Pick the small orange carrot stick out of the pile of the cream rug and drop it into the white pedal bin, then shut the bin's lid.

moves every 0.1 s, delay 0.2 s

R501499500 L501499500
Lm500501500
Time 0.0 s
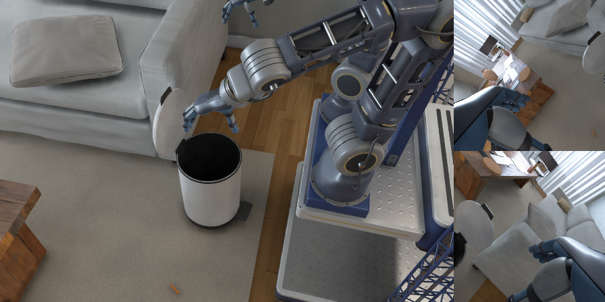C550 R514679528500600500403500524080t513490603i518589604m503590605r489590602e592596475 L495660397500600500597500476081t513510603i518411604m503411605r489410602e597597405

Li498500500m500516499r500509501
Li496500500m500537488r500536496
Li496500500m501546468r502553473
Li497500500m502534463r502543457
Lr502519463
hold
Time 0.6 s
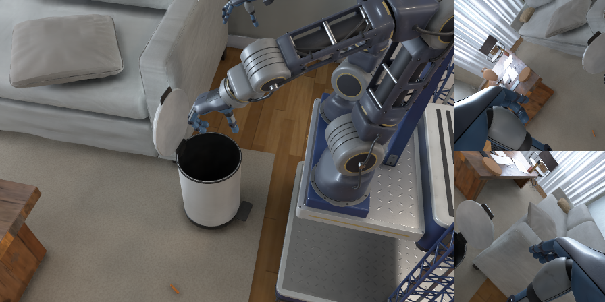C550 R514679528500600500403500524080t513490603i518589604m503590605r489590602e592596475 L495659397500600500597500476064t513510603i514411604m504455583r490458587e597597405

Lm500501494r500501494
Lr500500496
R501501500 L501501499
R501504500e500505500 L501504499r500499498e500505500
R501509499e500511500 L501509500e500511500
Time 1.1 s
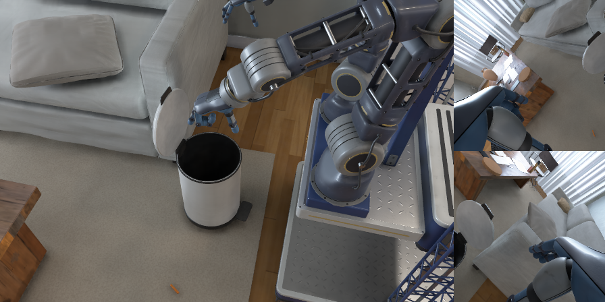C550 R514679528500600500403500524080t513490603i518589604m503590605r489590602e592596475 L495660397500600500597500476061t513511603i513411604m505463563r491467557e597597405

R501514499e501516499 L501514500e500516500
R501518500e500519500 L501518500e500519500
R500522500e499521501 L501523500e500521500
R500526500e498521502 L501526500e499521499
R501524500e499521501 L501523500e499521499
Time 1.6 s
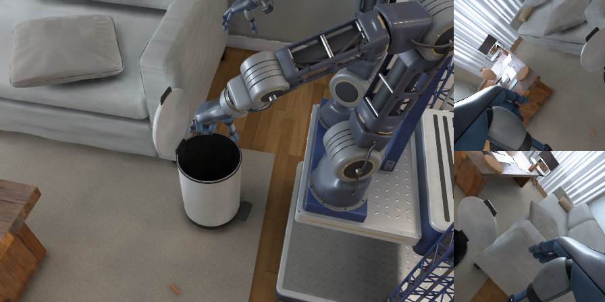C550 R514687528500600500403500524080t513490603i518589604m503590605r489590602e592602475 L495667397500600500597500476061t513511603i513411604m505463563r491466556e597603405

R501520500e500521500 L500520499e500521500
R501520500e500521500 L500521499e500521500
R501520500e500521500 L501520500e500521500
R501520499e500521500 L501519500e501521501
R501520499e500521500 L501520500e500521500
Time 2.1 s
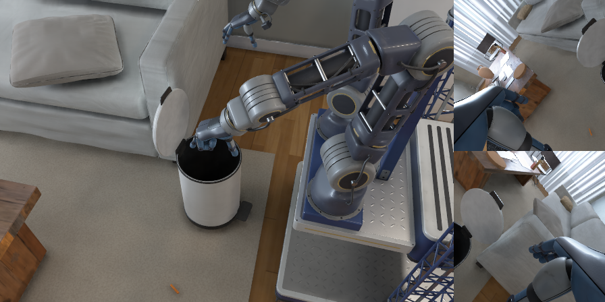C550 R514699528500600500403500524080t513490603i518589604m503590605r489590602e591614476 L495679396500600500597500476061t513511603i513411604m505463563r491466556e597615405

R501519500e500521500 L501520500e500521500
R501520500e500521500 L501520500e500521500
R500519500e500521500 L501519499e500521500
R500520500e500521500 L501520499e500521500
R501520500e500521500 L501520500e500521500
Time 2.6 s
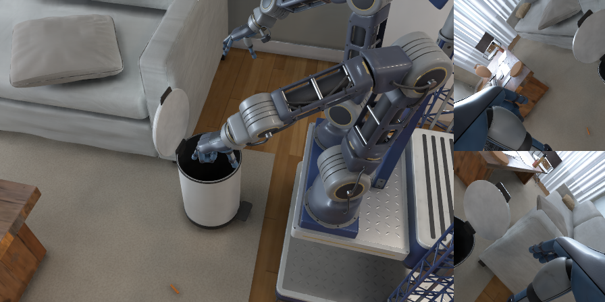C550 R514711528500600500403500524080t513490603i518589604m503590605r489590602e591625476 L495692397500600500597500476061t513511603i513411604m505463563r491466556e597626405

R501521500e500521500 L500520500e500521500
R501520500e500521500 L500520500e500521500
R501520500e500521500 L501521500e500521500
R501519500e500521499 L501519500e501521500
R500520499e500521500 L501519500e500521500
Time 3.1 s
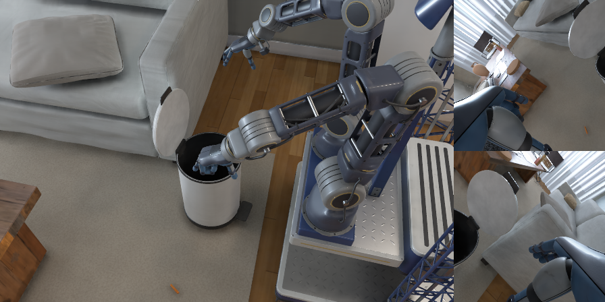C550 R514723528500600500403500524080t513490603i518589604m503590605r489590602e591636476 L495703397500600500597500476061t513511603i513411604m505463563r491466556e597638405

R500520500e500521500 L501520499e500521500
R500520499e500521500 L501521499e500521500
R501518500e501521499 L500519500e500521500
R501515499e503521498 L500515500e501521501
R501510500e502516498 L501509500e501516501
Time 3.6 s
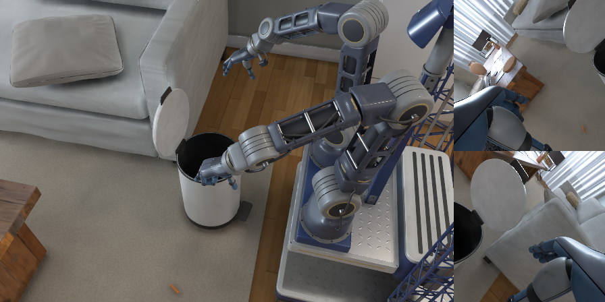C550 R514734528500600500403500524080t513490603i518589604m503590605r489590602e591648476 L495714396500600500597500476061t513511603i513411604m505463563r491466556e597649405

Re501507499 L501504500e501508500
hold
hold
hold
hold
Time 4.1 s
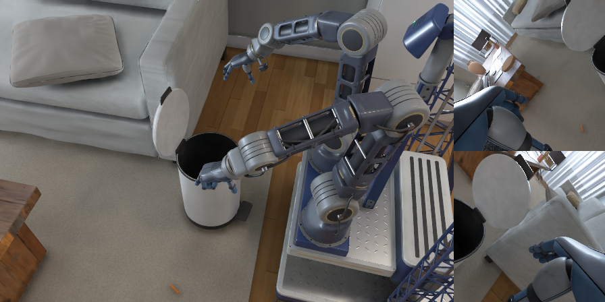C550 R514738528500600500403500524080t513490603i518589604m503590605r489590602e592654475 L495718397500600500597500476061t513511603i513411604m505463563r491466556e597656405

R500500500 L498508499500498500500t500494501i500506501
L494518499500496500500t500490499i500511497
L490526498500495500500t500488495i500515490
L488532498500493500500t500488489i500513487
L485540498500491500500t500489488i500510490
L482546497500490501500t501489492i501510496
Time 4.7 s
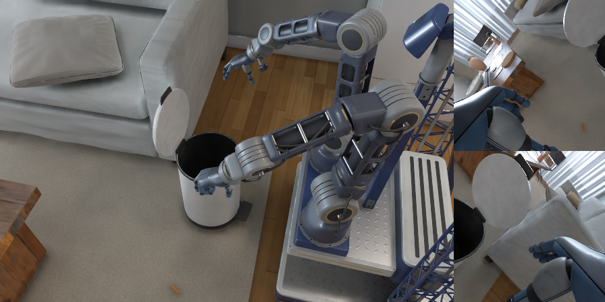C550 R514738528500600500403500524080t513490603i518589604m503590605r489590602e592654475 L492725396501600500598500480044t513500603i513424601m505463563r491466556e593655405

L481549497500490501500t501489496i501509499
L482547498500491501500t501491498i501505500
L488532498500493500500t500496499i501505500
L495516498500496500500
L497508499500498501500
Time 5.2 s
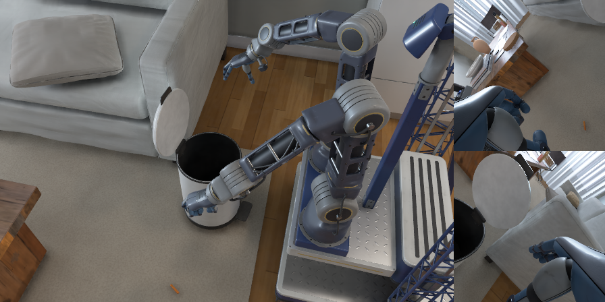C550 R514738528500600500403500524080t513490603i518589604m503590605r489590602e592654475 L483749395500600500600500498019t514483591i514440592m505463563r491466556e573654403

L497508500500498501500t500499500i500501500
L497508500500498500500t501497500
L497507500
L497507500500499500500t500499499i500502499
L497508499500498500500t500496499i501506498m500500498r500500498
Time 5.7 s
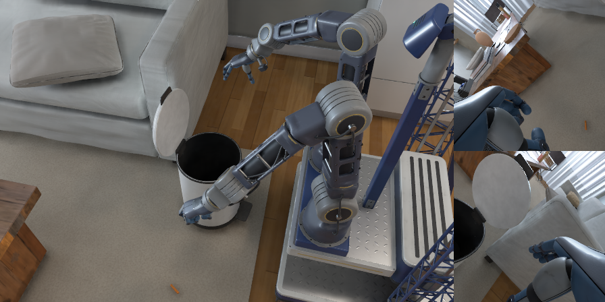C550 R514738528500600500403500524080t513490603i518589604m503590605r489590602e592654475 L480756394500600500600500503015t514481590i515443592m505464563r491466556e566655403

L497509499500498500500t500499500i500502500m500500499r500500499e491502491
L497509499500498501500t500495499i500503499m500500498r500500498e492503485
L497508498500498501500t500501501i499497501m500500501r500500501e493503480
L497512499500497499500e490505473
L495514499500497500500t500502501e486507468
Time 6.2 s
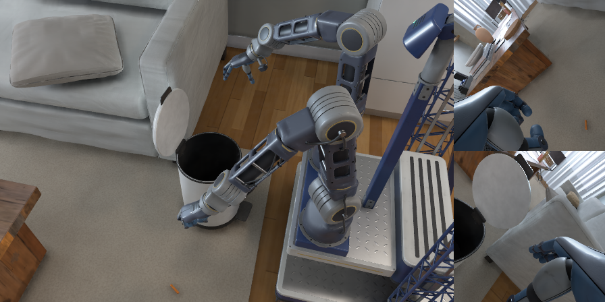C550 R514738528500600500403500524080t513490603i518589604m503590605r489590602e592654475 L478761394500600500600500507009t514477590i515446591m505464561r491466554e561656399

L493515500500497501500e483509469
L492515500500496501500
L493516500500496500500
L492522499500495500500
L487535498500493500500
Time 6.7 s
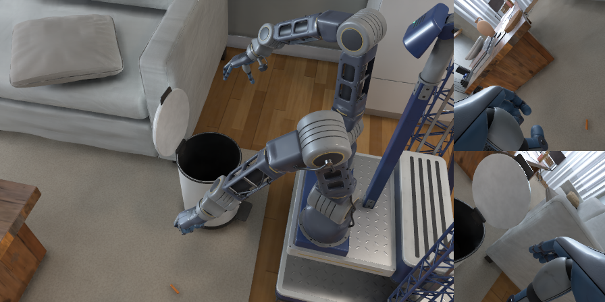C550 R513738528500600500403500524080t513490603i518589604m503590605r489590602e592654475 L475769394500600500599500513012t514478591i514444591m505464562r491466555e553660385

L482545497500491501500
L481549497500490501500e450546466
L481549497500489500500e453548474
L481549497500489500500e456549482
L482549498500490501500e459550488
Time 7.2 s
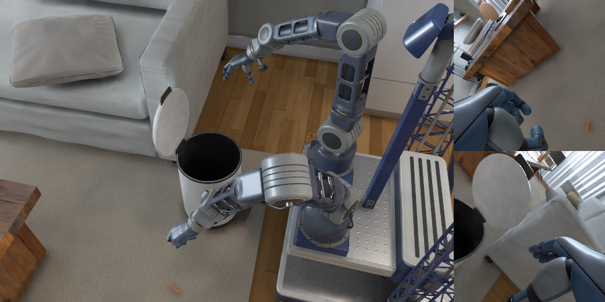C550 R513738528500600500403500524080t513490603i518589604m503590605r489590602e592654475 L467789392500600500596500527012t514478591i514444591m505464562r491466555e532677369

L483549498500490501500e463550493
L484550498500489500500e467551497
L486551497500489500500e471552499
L488551498500490501500e475551501
L490550499500490501500e478551504
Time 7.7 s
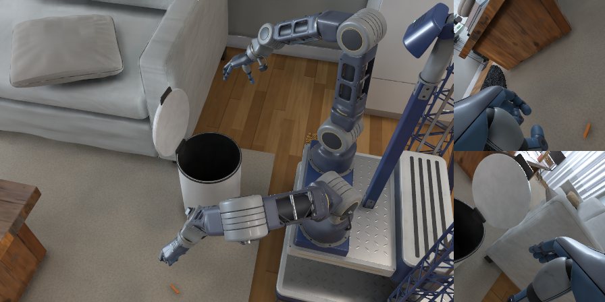C550 R514738528500600500403500524080t513490603i518589604m503590605r489590602e592654475 L457817391500600501589499545012t514478591i514444591m505464562r491466555e511704363

L492551499499490500500e481550507
L494550499499490500500e485550507
L496547499500490500500e489548507
L497541500500492501500
L499533500500494501500
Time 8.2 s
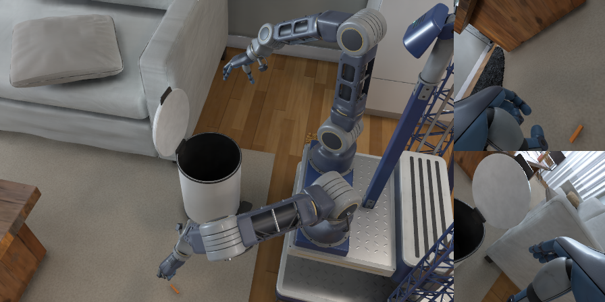C550 R514738528500600500403500524080t513490603i518589604m503590605r489590602e592654475 L452845390501600500579500562012t514478591i514444591m505464562r491466555e499731366

L500525500500495500500
L500516500500496500500
L500507500
hold
hold
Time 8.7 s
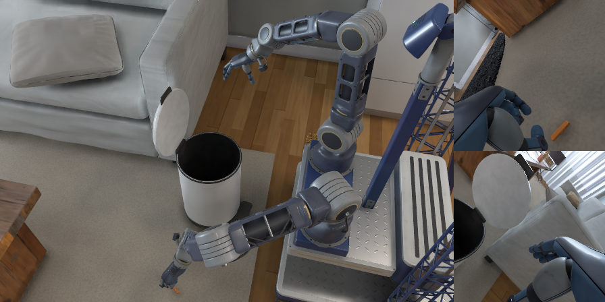C550 R514738528500600500403500524080t513490603i518589604m503590605r489590602e592654475 L452862390500600500571500570012t514478591i514444591m505464562r491466555e496747370

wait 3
L500498500
hold
hold
L500506500
L501515500
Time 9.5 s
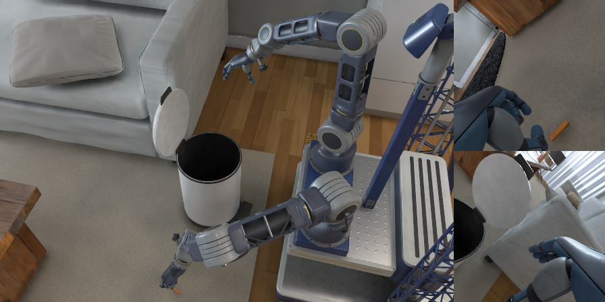C550 R514738528500600500403500524080t513490603i518589604m503590605r489590602e592654475 L452862390500600500571500571012t514478591i514444591m505464562r491466555e496748370

L502522500500501500500e501521502
L501525500e502525502
L501525500
L501523500
L501519500
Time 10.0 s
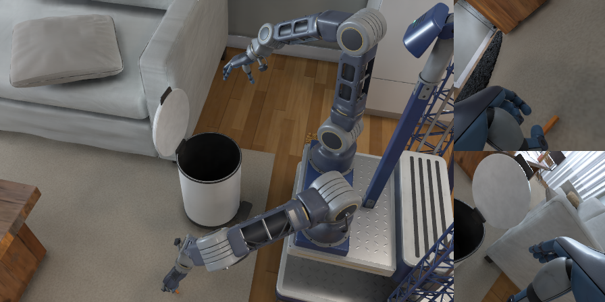C550 R514738528500600500403500524080t513490603i518589604m503590605r489590602e592654475 L452873390500600500571500570012t514478591i514444591m505464562r491466555e497756371

L500515500
L499510500
L500506500
hold
hold
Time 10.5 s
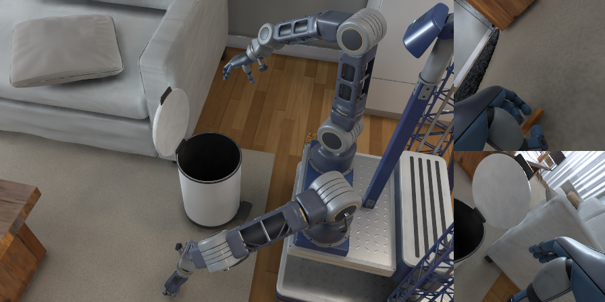C550 R514738528500600500403500524080t513490603i518589604m503590605r489590602e592654475 L452881390500600500571500570012t514478591i514444591m505464562r491466555e497764374

Lt500495500i500505500
hold
hold
Lt500498500i500505500
hold
Lt500498500i501505500
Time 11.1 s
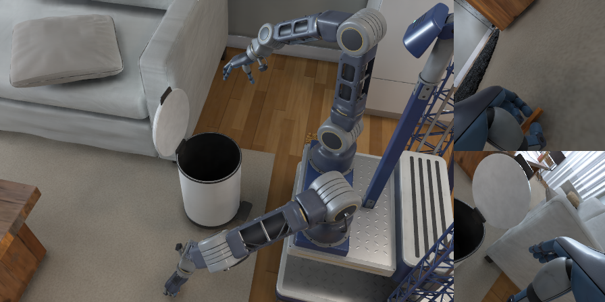C550 R514738528500600500403500524080t513490603i518589604m503590605r489590602e592654475 L452882390500600500571500570005t514474591i515448591m505464562r491466555e497765374

Lt500503500i501505500
Li501505500
Li500505500
Lt500497499i500501499
Lt501493498i501503498m500500498r500500498
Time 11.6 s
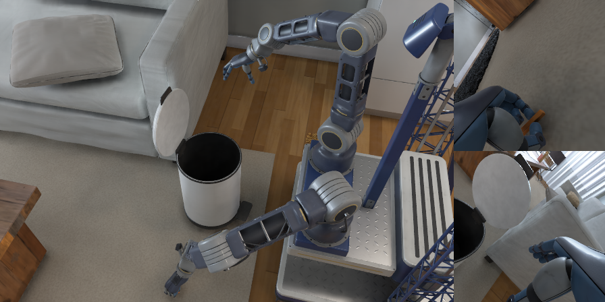C550 R514738528500600500403500524080t513490603i518589604m503590605r489590602e592654475 L452882390500600500571500570002t514474591i516454592m505464562r491466555e497765374

Lt501490496i501505496m500500497
Li501506496r500500497
L500494500t501492497i501508496m500500497
L500489500r500500498
L500483500m500500497r500500498e500487493
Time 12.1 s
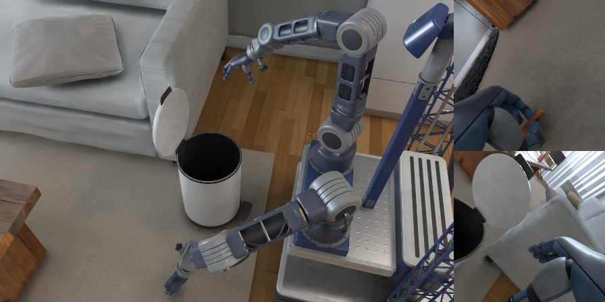C550 R514738528500600500403500524080t513490603i518589604m503590605r489590602e592654475 L452882390500600500571500570000t515472590i516456591m505464560r491466553e497765374

L500478499i500507495r500500498
L500473500
L500473500m500500498r500499498
L500483500
L500493500
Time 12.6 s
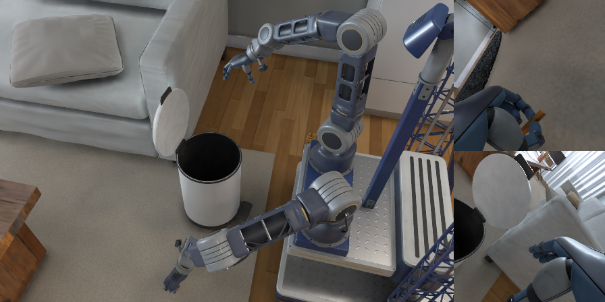C550 R514738528500600500403500524080t513490603i518589604m503590605r489590602e592654475 L452872390500600500571500570000t514472590i516456592m505464556r491466550e497757371

L500498500m500499498r500499498
hold
hold
hold
L500490501500501500500
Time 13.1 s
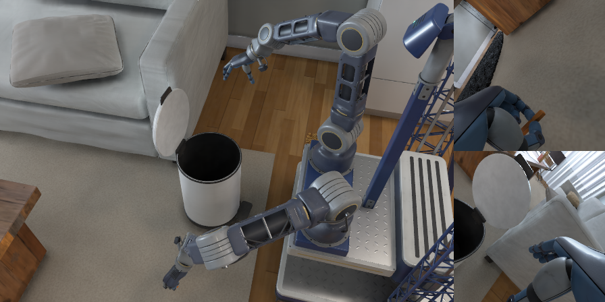C550 R514738528500600500403500524080t513490603i518589604m503590605r489590602e592654475 L452868390500600500571500570000t515472590i516456592m505463554r491465548e496753370

L501480502500502500500e501483495
L502471505500502501500e500477496
L503465510500502500500e501471497
L505457515500503500500e501465500
L507451518500504500500e503458501
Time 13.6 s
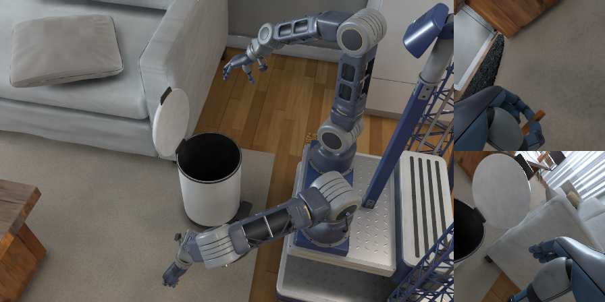C550 R514738528500600500403500524080t513490603i518589604m503590605r489590602e592654475 L453861391500600500573500569000t515472591i516456592m505463553r491464547e497746369

L508450522500504500500e504457504
L508450523500504500500e505458508
L508451524500504500500e506458510
L509451524500504499500e508459511
L509451525500504499500e510460511
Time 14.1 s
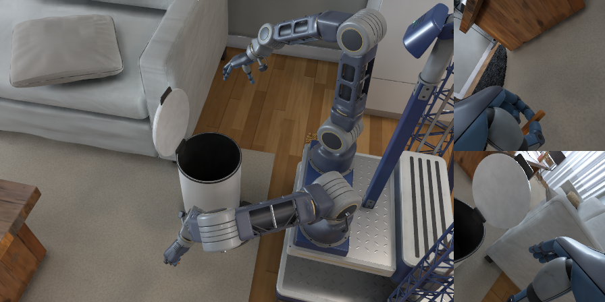C550 R514738528500600500403500524080t513490603i518589604m503590605r489590602e592654475 L456836402499600500577500563000t515472591i516456592m505463553r491464547e498725371

L509451525500504500500e512461512
L509451525500504500500e515461512
L509451525500505500500e517462513
L509452525500505500500e518464513
L509453526500504500500e519466513
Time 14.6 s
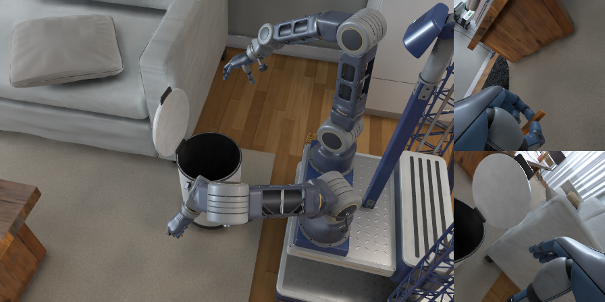C550 R514738528500600500403500524080t513490603i518589604m503590605r489590602e592654475 L461809415500600500582500557000t515472591i516456592m505463553r491464547e504703377

L511456530500504500500e518470515
L513459534500504500500e517474518
L515464539500504499500e513479521
L517471543500504499500e507485523
L519479546500504500500e501492526
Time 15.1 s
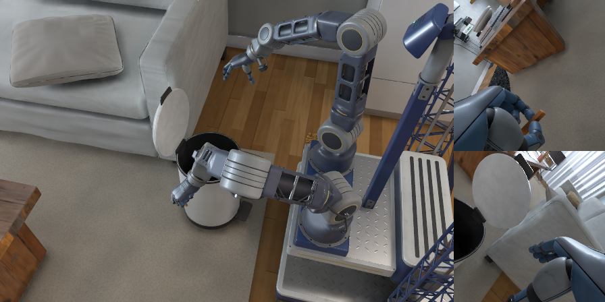C550 R514738528500600500403500524080t513490603i518589604m503590605r489590602e592654475 L467785430499600500586501550000t515472591i516456592m505463553r491464547e514685385

L520486548500504500500e497497529
L521493549501504500500e493503532
L522499550501504500500e490508534
L521507549500504500500e488513538
L520513547500504500500e487517540
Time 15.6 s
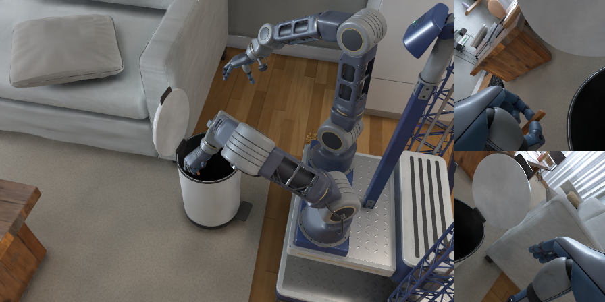C550 R514738528500600500403500524080t513490603i518589604m503590605r489590602e592654475 L477775456500600500590500544000t515472591i516456592m505463553r491464547e515681400

L518522542500504500500e485523539
L516530536500504500500e485527536
L511534524500504500500e487527528
L506532513501503501500e489524519
L502526505501502501500
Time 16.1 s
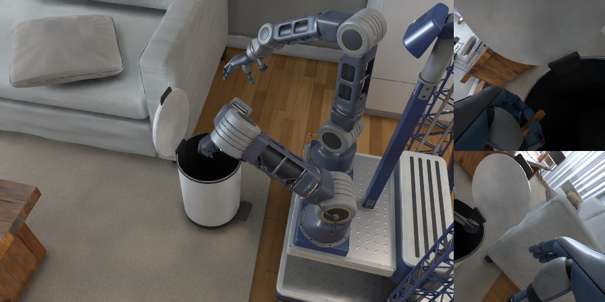C550 R514738528500600500403500524080t513490603i518589604m503590605r489590602e592654475 L487785479500600500593500537000t515472591i516456592m505463553r491464547e508692420

L501520501t500494497i501506496
L500511500500501500500t500498499i500502499
Lt500501500i500499500
Lt500503500i500497500
Lt500505500i499495500
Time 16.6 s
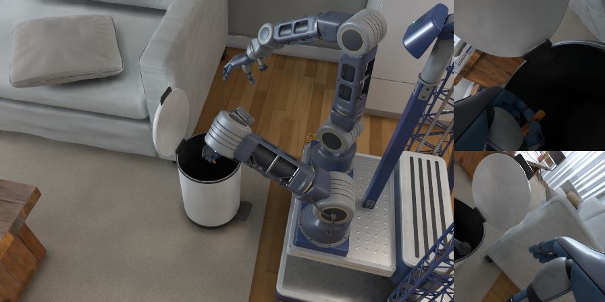C550 R514738528500600500403500524080t513490603i518589604m503590605r489590602e592654475 L489798483500600500594500533001t514472590i516456592m505463553r491464547e504701427

Lt500506501i499490500m500501504r500501504
Lt500501500i499493500m500501506
Lt500498500m500501506r500501505
Lm500500505r500501504
Lr500501504
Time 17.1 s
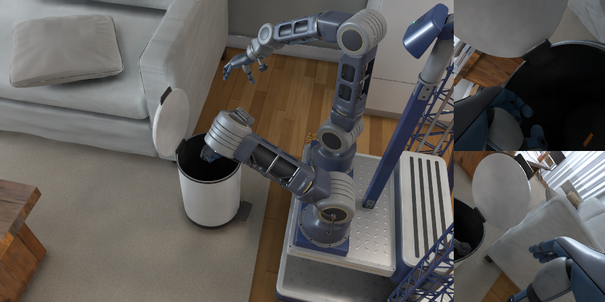C550 R514738528500600500403500524080t513490603i518589604m503590605r489590602e592654475 L489798483500600500594500533010t514478591i515448592m505463555r491465549e504701427

Lm500500502
hold
Lm500500501
L500498500t499506500i499494500
L500490500t499508501i499493500
L499480500
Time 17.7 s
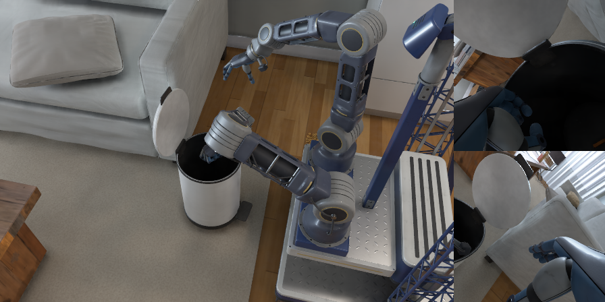C550 R514738528500600500403500524080t513490603i518589604m503590605r489590602e592654475 L489798483500600500594500533008t514475591i515445592m505464562r491466555e504701427

L498470501501503500500t500503500
L496462502501506501500t500501499e511477483
L495453501501508501500e514473478
L495447501502510501500e519470475
L495444502502511501500e522470474
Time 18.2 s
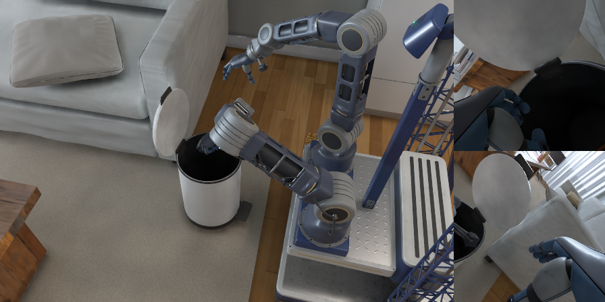C550 R514738528500600500403500524080t513490603i518589604m503590605r489590602e592654475 L487784484499600501596501527019t514483591i514439592m505464562r491466555e508693422

L495444502502511502500e522473475
L495444502502510502500e522476476
L495444502503510501500e522480477
L495444502503511501500e520483478
L495444502502511502500e517487480
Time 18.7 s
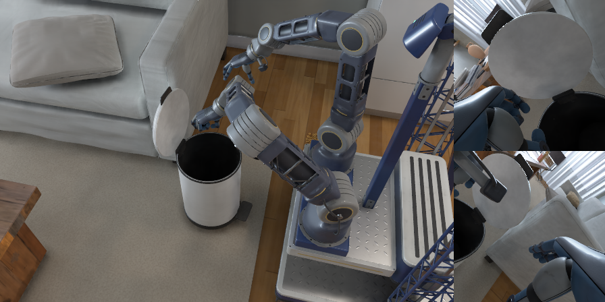C550 R514738528500600500403500524080t513490603i518589604m503590605r489590602e592654475 L484754485497600506600502508019t513483590i514439592m505464562r491466555e519677409

L492445503502510502500e511492483
L488447504502510501500
L478452508502511501500
L468461512502511501500
L460477516502510502500
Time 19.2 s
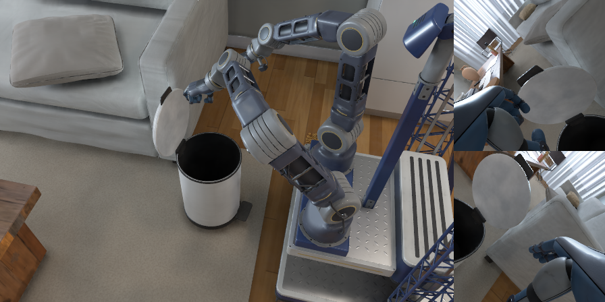C550 R514738528500600500403500524080t513490603i518589604m503590605r489590602e592654475 L480727487497599510599504490019t513483590i514439592m505464562r491466555e527671399

L455492517502510502500
L458502515502509502500
L466507512502507501500
L475508510502505501500
L482507507501504501500
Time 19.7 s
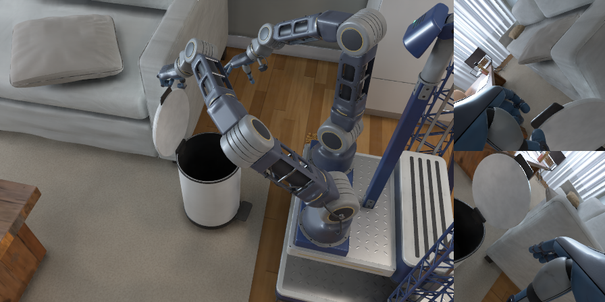C550 R513738528500600500403500524080t513490603i518589604m503590605r489590602e592654475 L459717495497599514596507472019t513483590i514439592m505464562r491466555e515681403

L490503504
L497500501501501501500
hold
hold
hold
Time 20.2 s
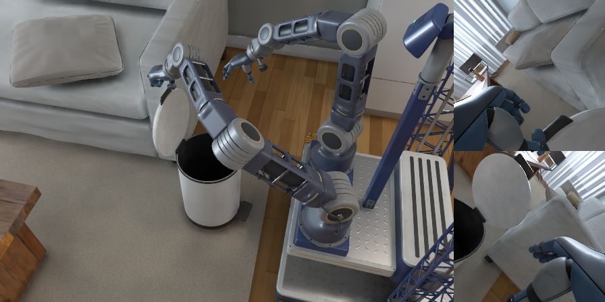C550 R514738528500600500403500524080t513490603i518589604m503590605r489590602e592654475 L450720498497599516594509466019t513483590i514439592m505464562r491466555e510687407

hold
L501499499
L502499499
hold
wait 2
L501504500
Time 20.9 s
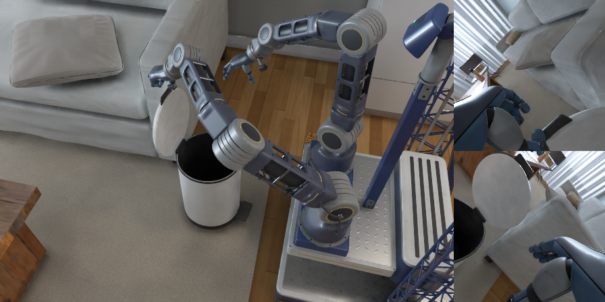C550 R514738528500600500403500524080t513490603i518589604m503590605r489590602e592654475 L451720498497599516594509466019t513483590i514439592m505464562r491466555e510687406

L501509500
L501513500
L501514500
L501515500
L501513500500501500500e495507498
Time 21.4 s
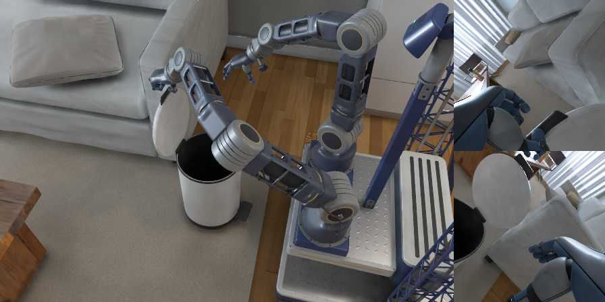C550 R514738528500600500403500524080t513490603i518589604m503590605r489590602e592654475 L451725498497599516594509466019t513483590i514439592m505464562r491466555e509687405

L501510500
L502506500
L507503498499500501500
L513501495498500502500
L520500492497501504500
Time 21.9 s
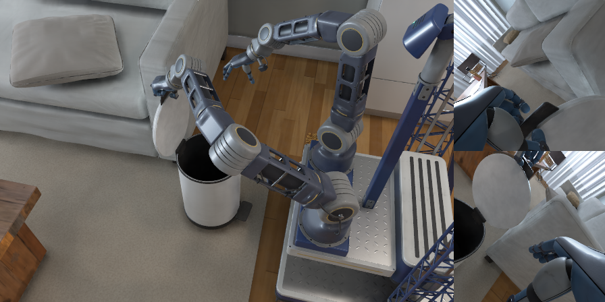C550 R514738528500600500403500524080t513490603i518589604m503590605r489590602e592654475 L452731498497599516593509465019t513483590i514439592m505464562r491466555e508690404

L527500490495501505500
L534503487494500507500
L539508485493499508500e523477491
L543513484493498508500e524478495
L545518483493496507500i500500499m500499501e526478500
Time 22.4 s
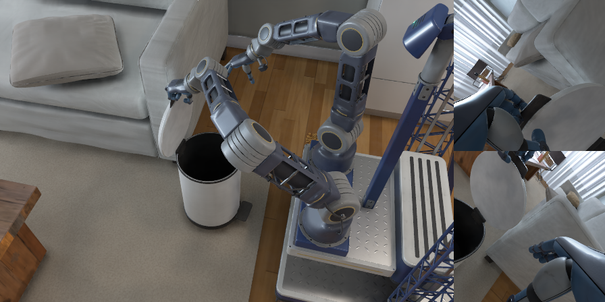C550 R514738528500600500403500524080t513490603i518589604m503590605r489590602e592654475 L463731494488599510592514464019t513483590i514438592m505464562r491466555e516681400

L544525483493495507500m500499502e524481507
L541530484494494507500t500502500i500498499e519486513
L538535484494492506500i500498500e511492519
L535539484495490505500t500502500m499498505e502498525
L533538486497490506500m499499504e495504531
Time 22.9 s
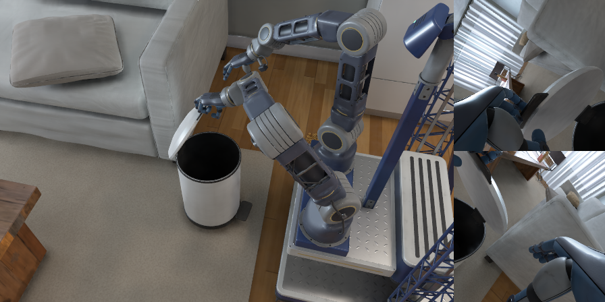C550 R514738528500600500403500524080t513490603i518589604m503590605r489590602e592654475 L487741483470595495591527470020t513484590i514437591m506464558r491466555e530669401

L531536487499489507500t500503500i500498500m500500501e489509535
L527538487500488507500m500501499e482518540
L524541488501487506500t499503500i499497500e477526545
L521543489503487506500t499502500e475533547
L518544490505487506500t499502500e482534550
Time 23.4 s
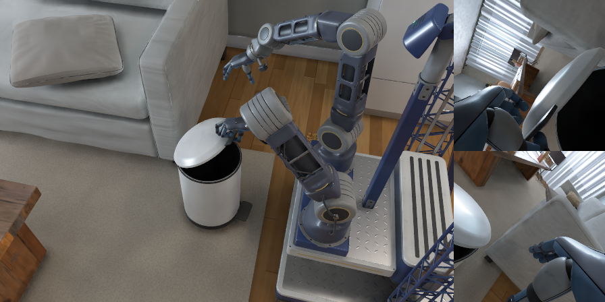C550 R513738528500600500403500524080t513490603i518589604m503590605r489590602e592654475 L503762475461591485592537488026t514487591i514435591m505463563r491466555e527672418

L513543492506488505500t500501500e493530549
L509540494507489504500e500526545
L506535495507491503500e498526535
L504529496506493502500i500500502e497523525
L502521497505495501500t500497499i500502502e500516517
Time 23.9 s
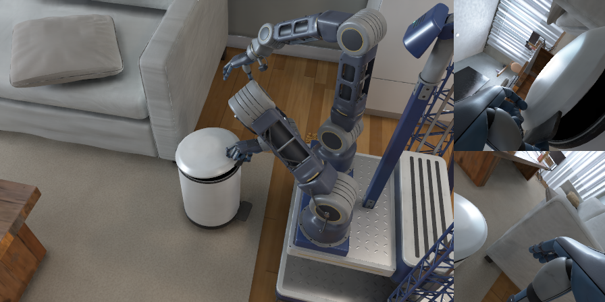C550 R514738528500600500403500524080t513490603i518589604m503590605r489590602e592654475 L510785471455588485588547512031t513491592i513432589m505464562r491466555e520689444

L501515498504496499500t500493498i500506502m500500498r500499498e501508510
Lt500489497i500509501m500500497r500500497
hold
L500505499m500500497r500500498
Lr500500498
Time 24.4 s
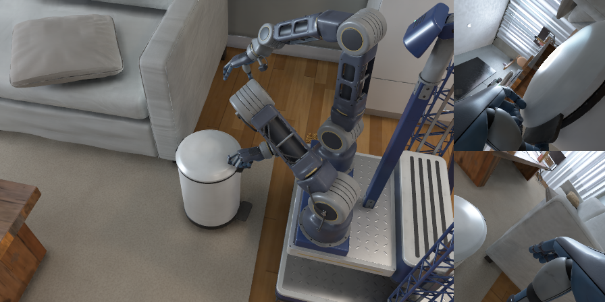C550 R514738528500600500403500524080t513490603i518589604m503590605r489590602e592654475 L511792470451587488584550521030t512490592i513431587m505463560r491466553e521697454

L501505499t501493498i501508503m500500497r500500498
L507504496502500493500i500507503r500500498
L513503493502500490500m500500497r500499498
L516496493503500488500i500504503r500499498
L514485494503500488500i500502502m500500498r500499498
L507471497503500488500t499505500i499495501m500499506r500501505
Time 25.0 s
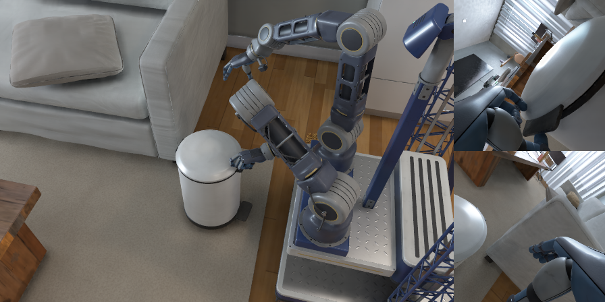C550 R513738528500600500403500524080t513490603i518589604m503590605r489590602e592654475 L514793469457589489587545521023t514486591i514437589m505463556r491466550e521696453

L500462499503500487500r500501505e516453447
L497458500503500487500m500500505r500501505e522454442
L496459500503500488500t500502500m500500503r500500503e529460447
L497464500503500490500e530468457
L498471500503500492500
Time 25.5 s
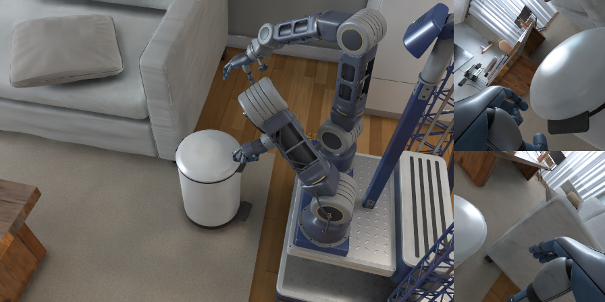C550 R514738528500600500403500524080t513490603i518589604m503590605r489590602e592654475 L517779467478597494594523524028t513488591i513433591m505463560r491466553e527675431

L498478501502500493500
L498483501501500495500
L500490500
hold
hold
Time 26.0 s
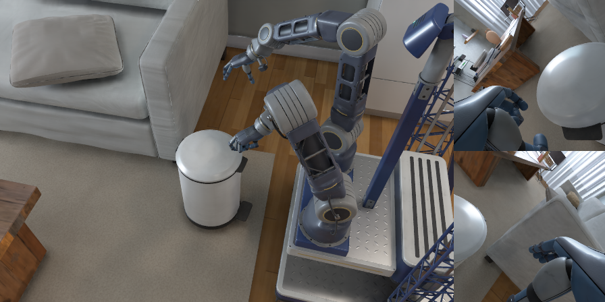C550 R514738528500600500403500524080t513490603i518589604m503590605r489590602e592654475 L516764468493600498597507524028t513489591i513433591m505463562r491466555e541663414

hold
hold
L500500500
hold
hold
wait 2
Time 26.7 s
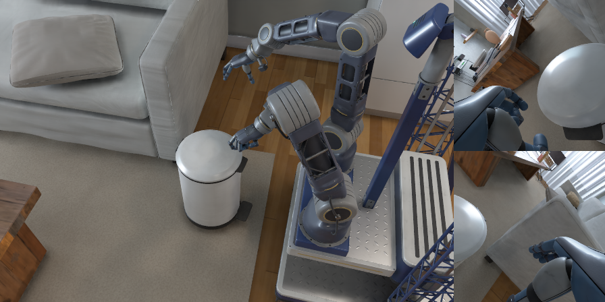C550 R514738528500600500403500524080t513490603i518589604m503590605r489590602e592654475 L516764468493600498597507524028t513489591i513433591m505463562r491466555e541663414

hold
hold
hold
hold
hold
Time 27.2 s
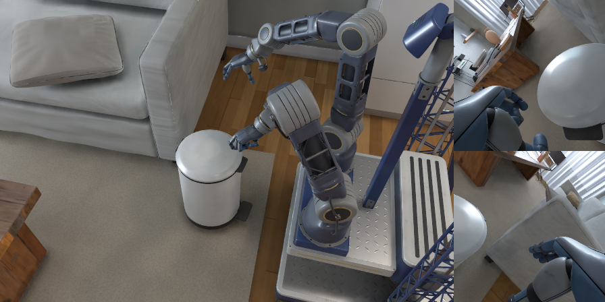C550 R514738528500600500403500524080t513490603i518589604m503590605r489590602e592654475 L516764468493600498597507524028t513489591i513433591m505463562r491466555e541663414

hold
hold
hold
hold
hold
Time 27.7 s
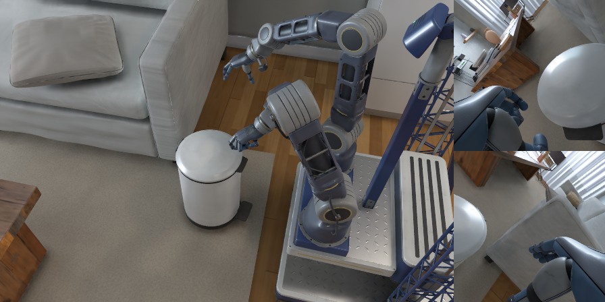C550 R514738528500600500403500524080t513490603i518589604m503590605r489590602e592654475 L516764468493600498597507524028t513489591i513433591m505463562r491466555e541663414

done
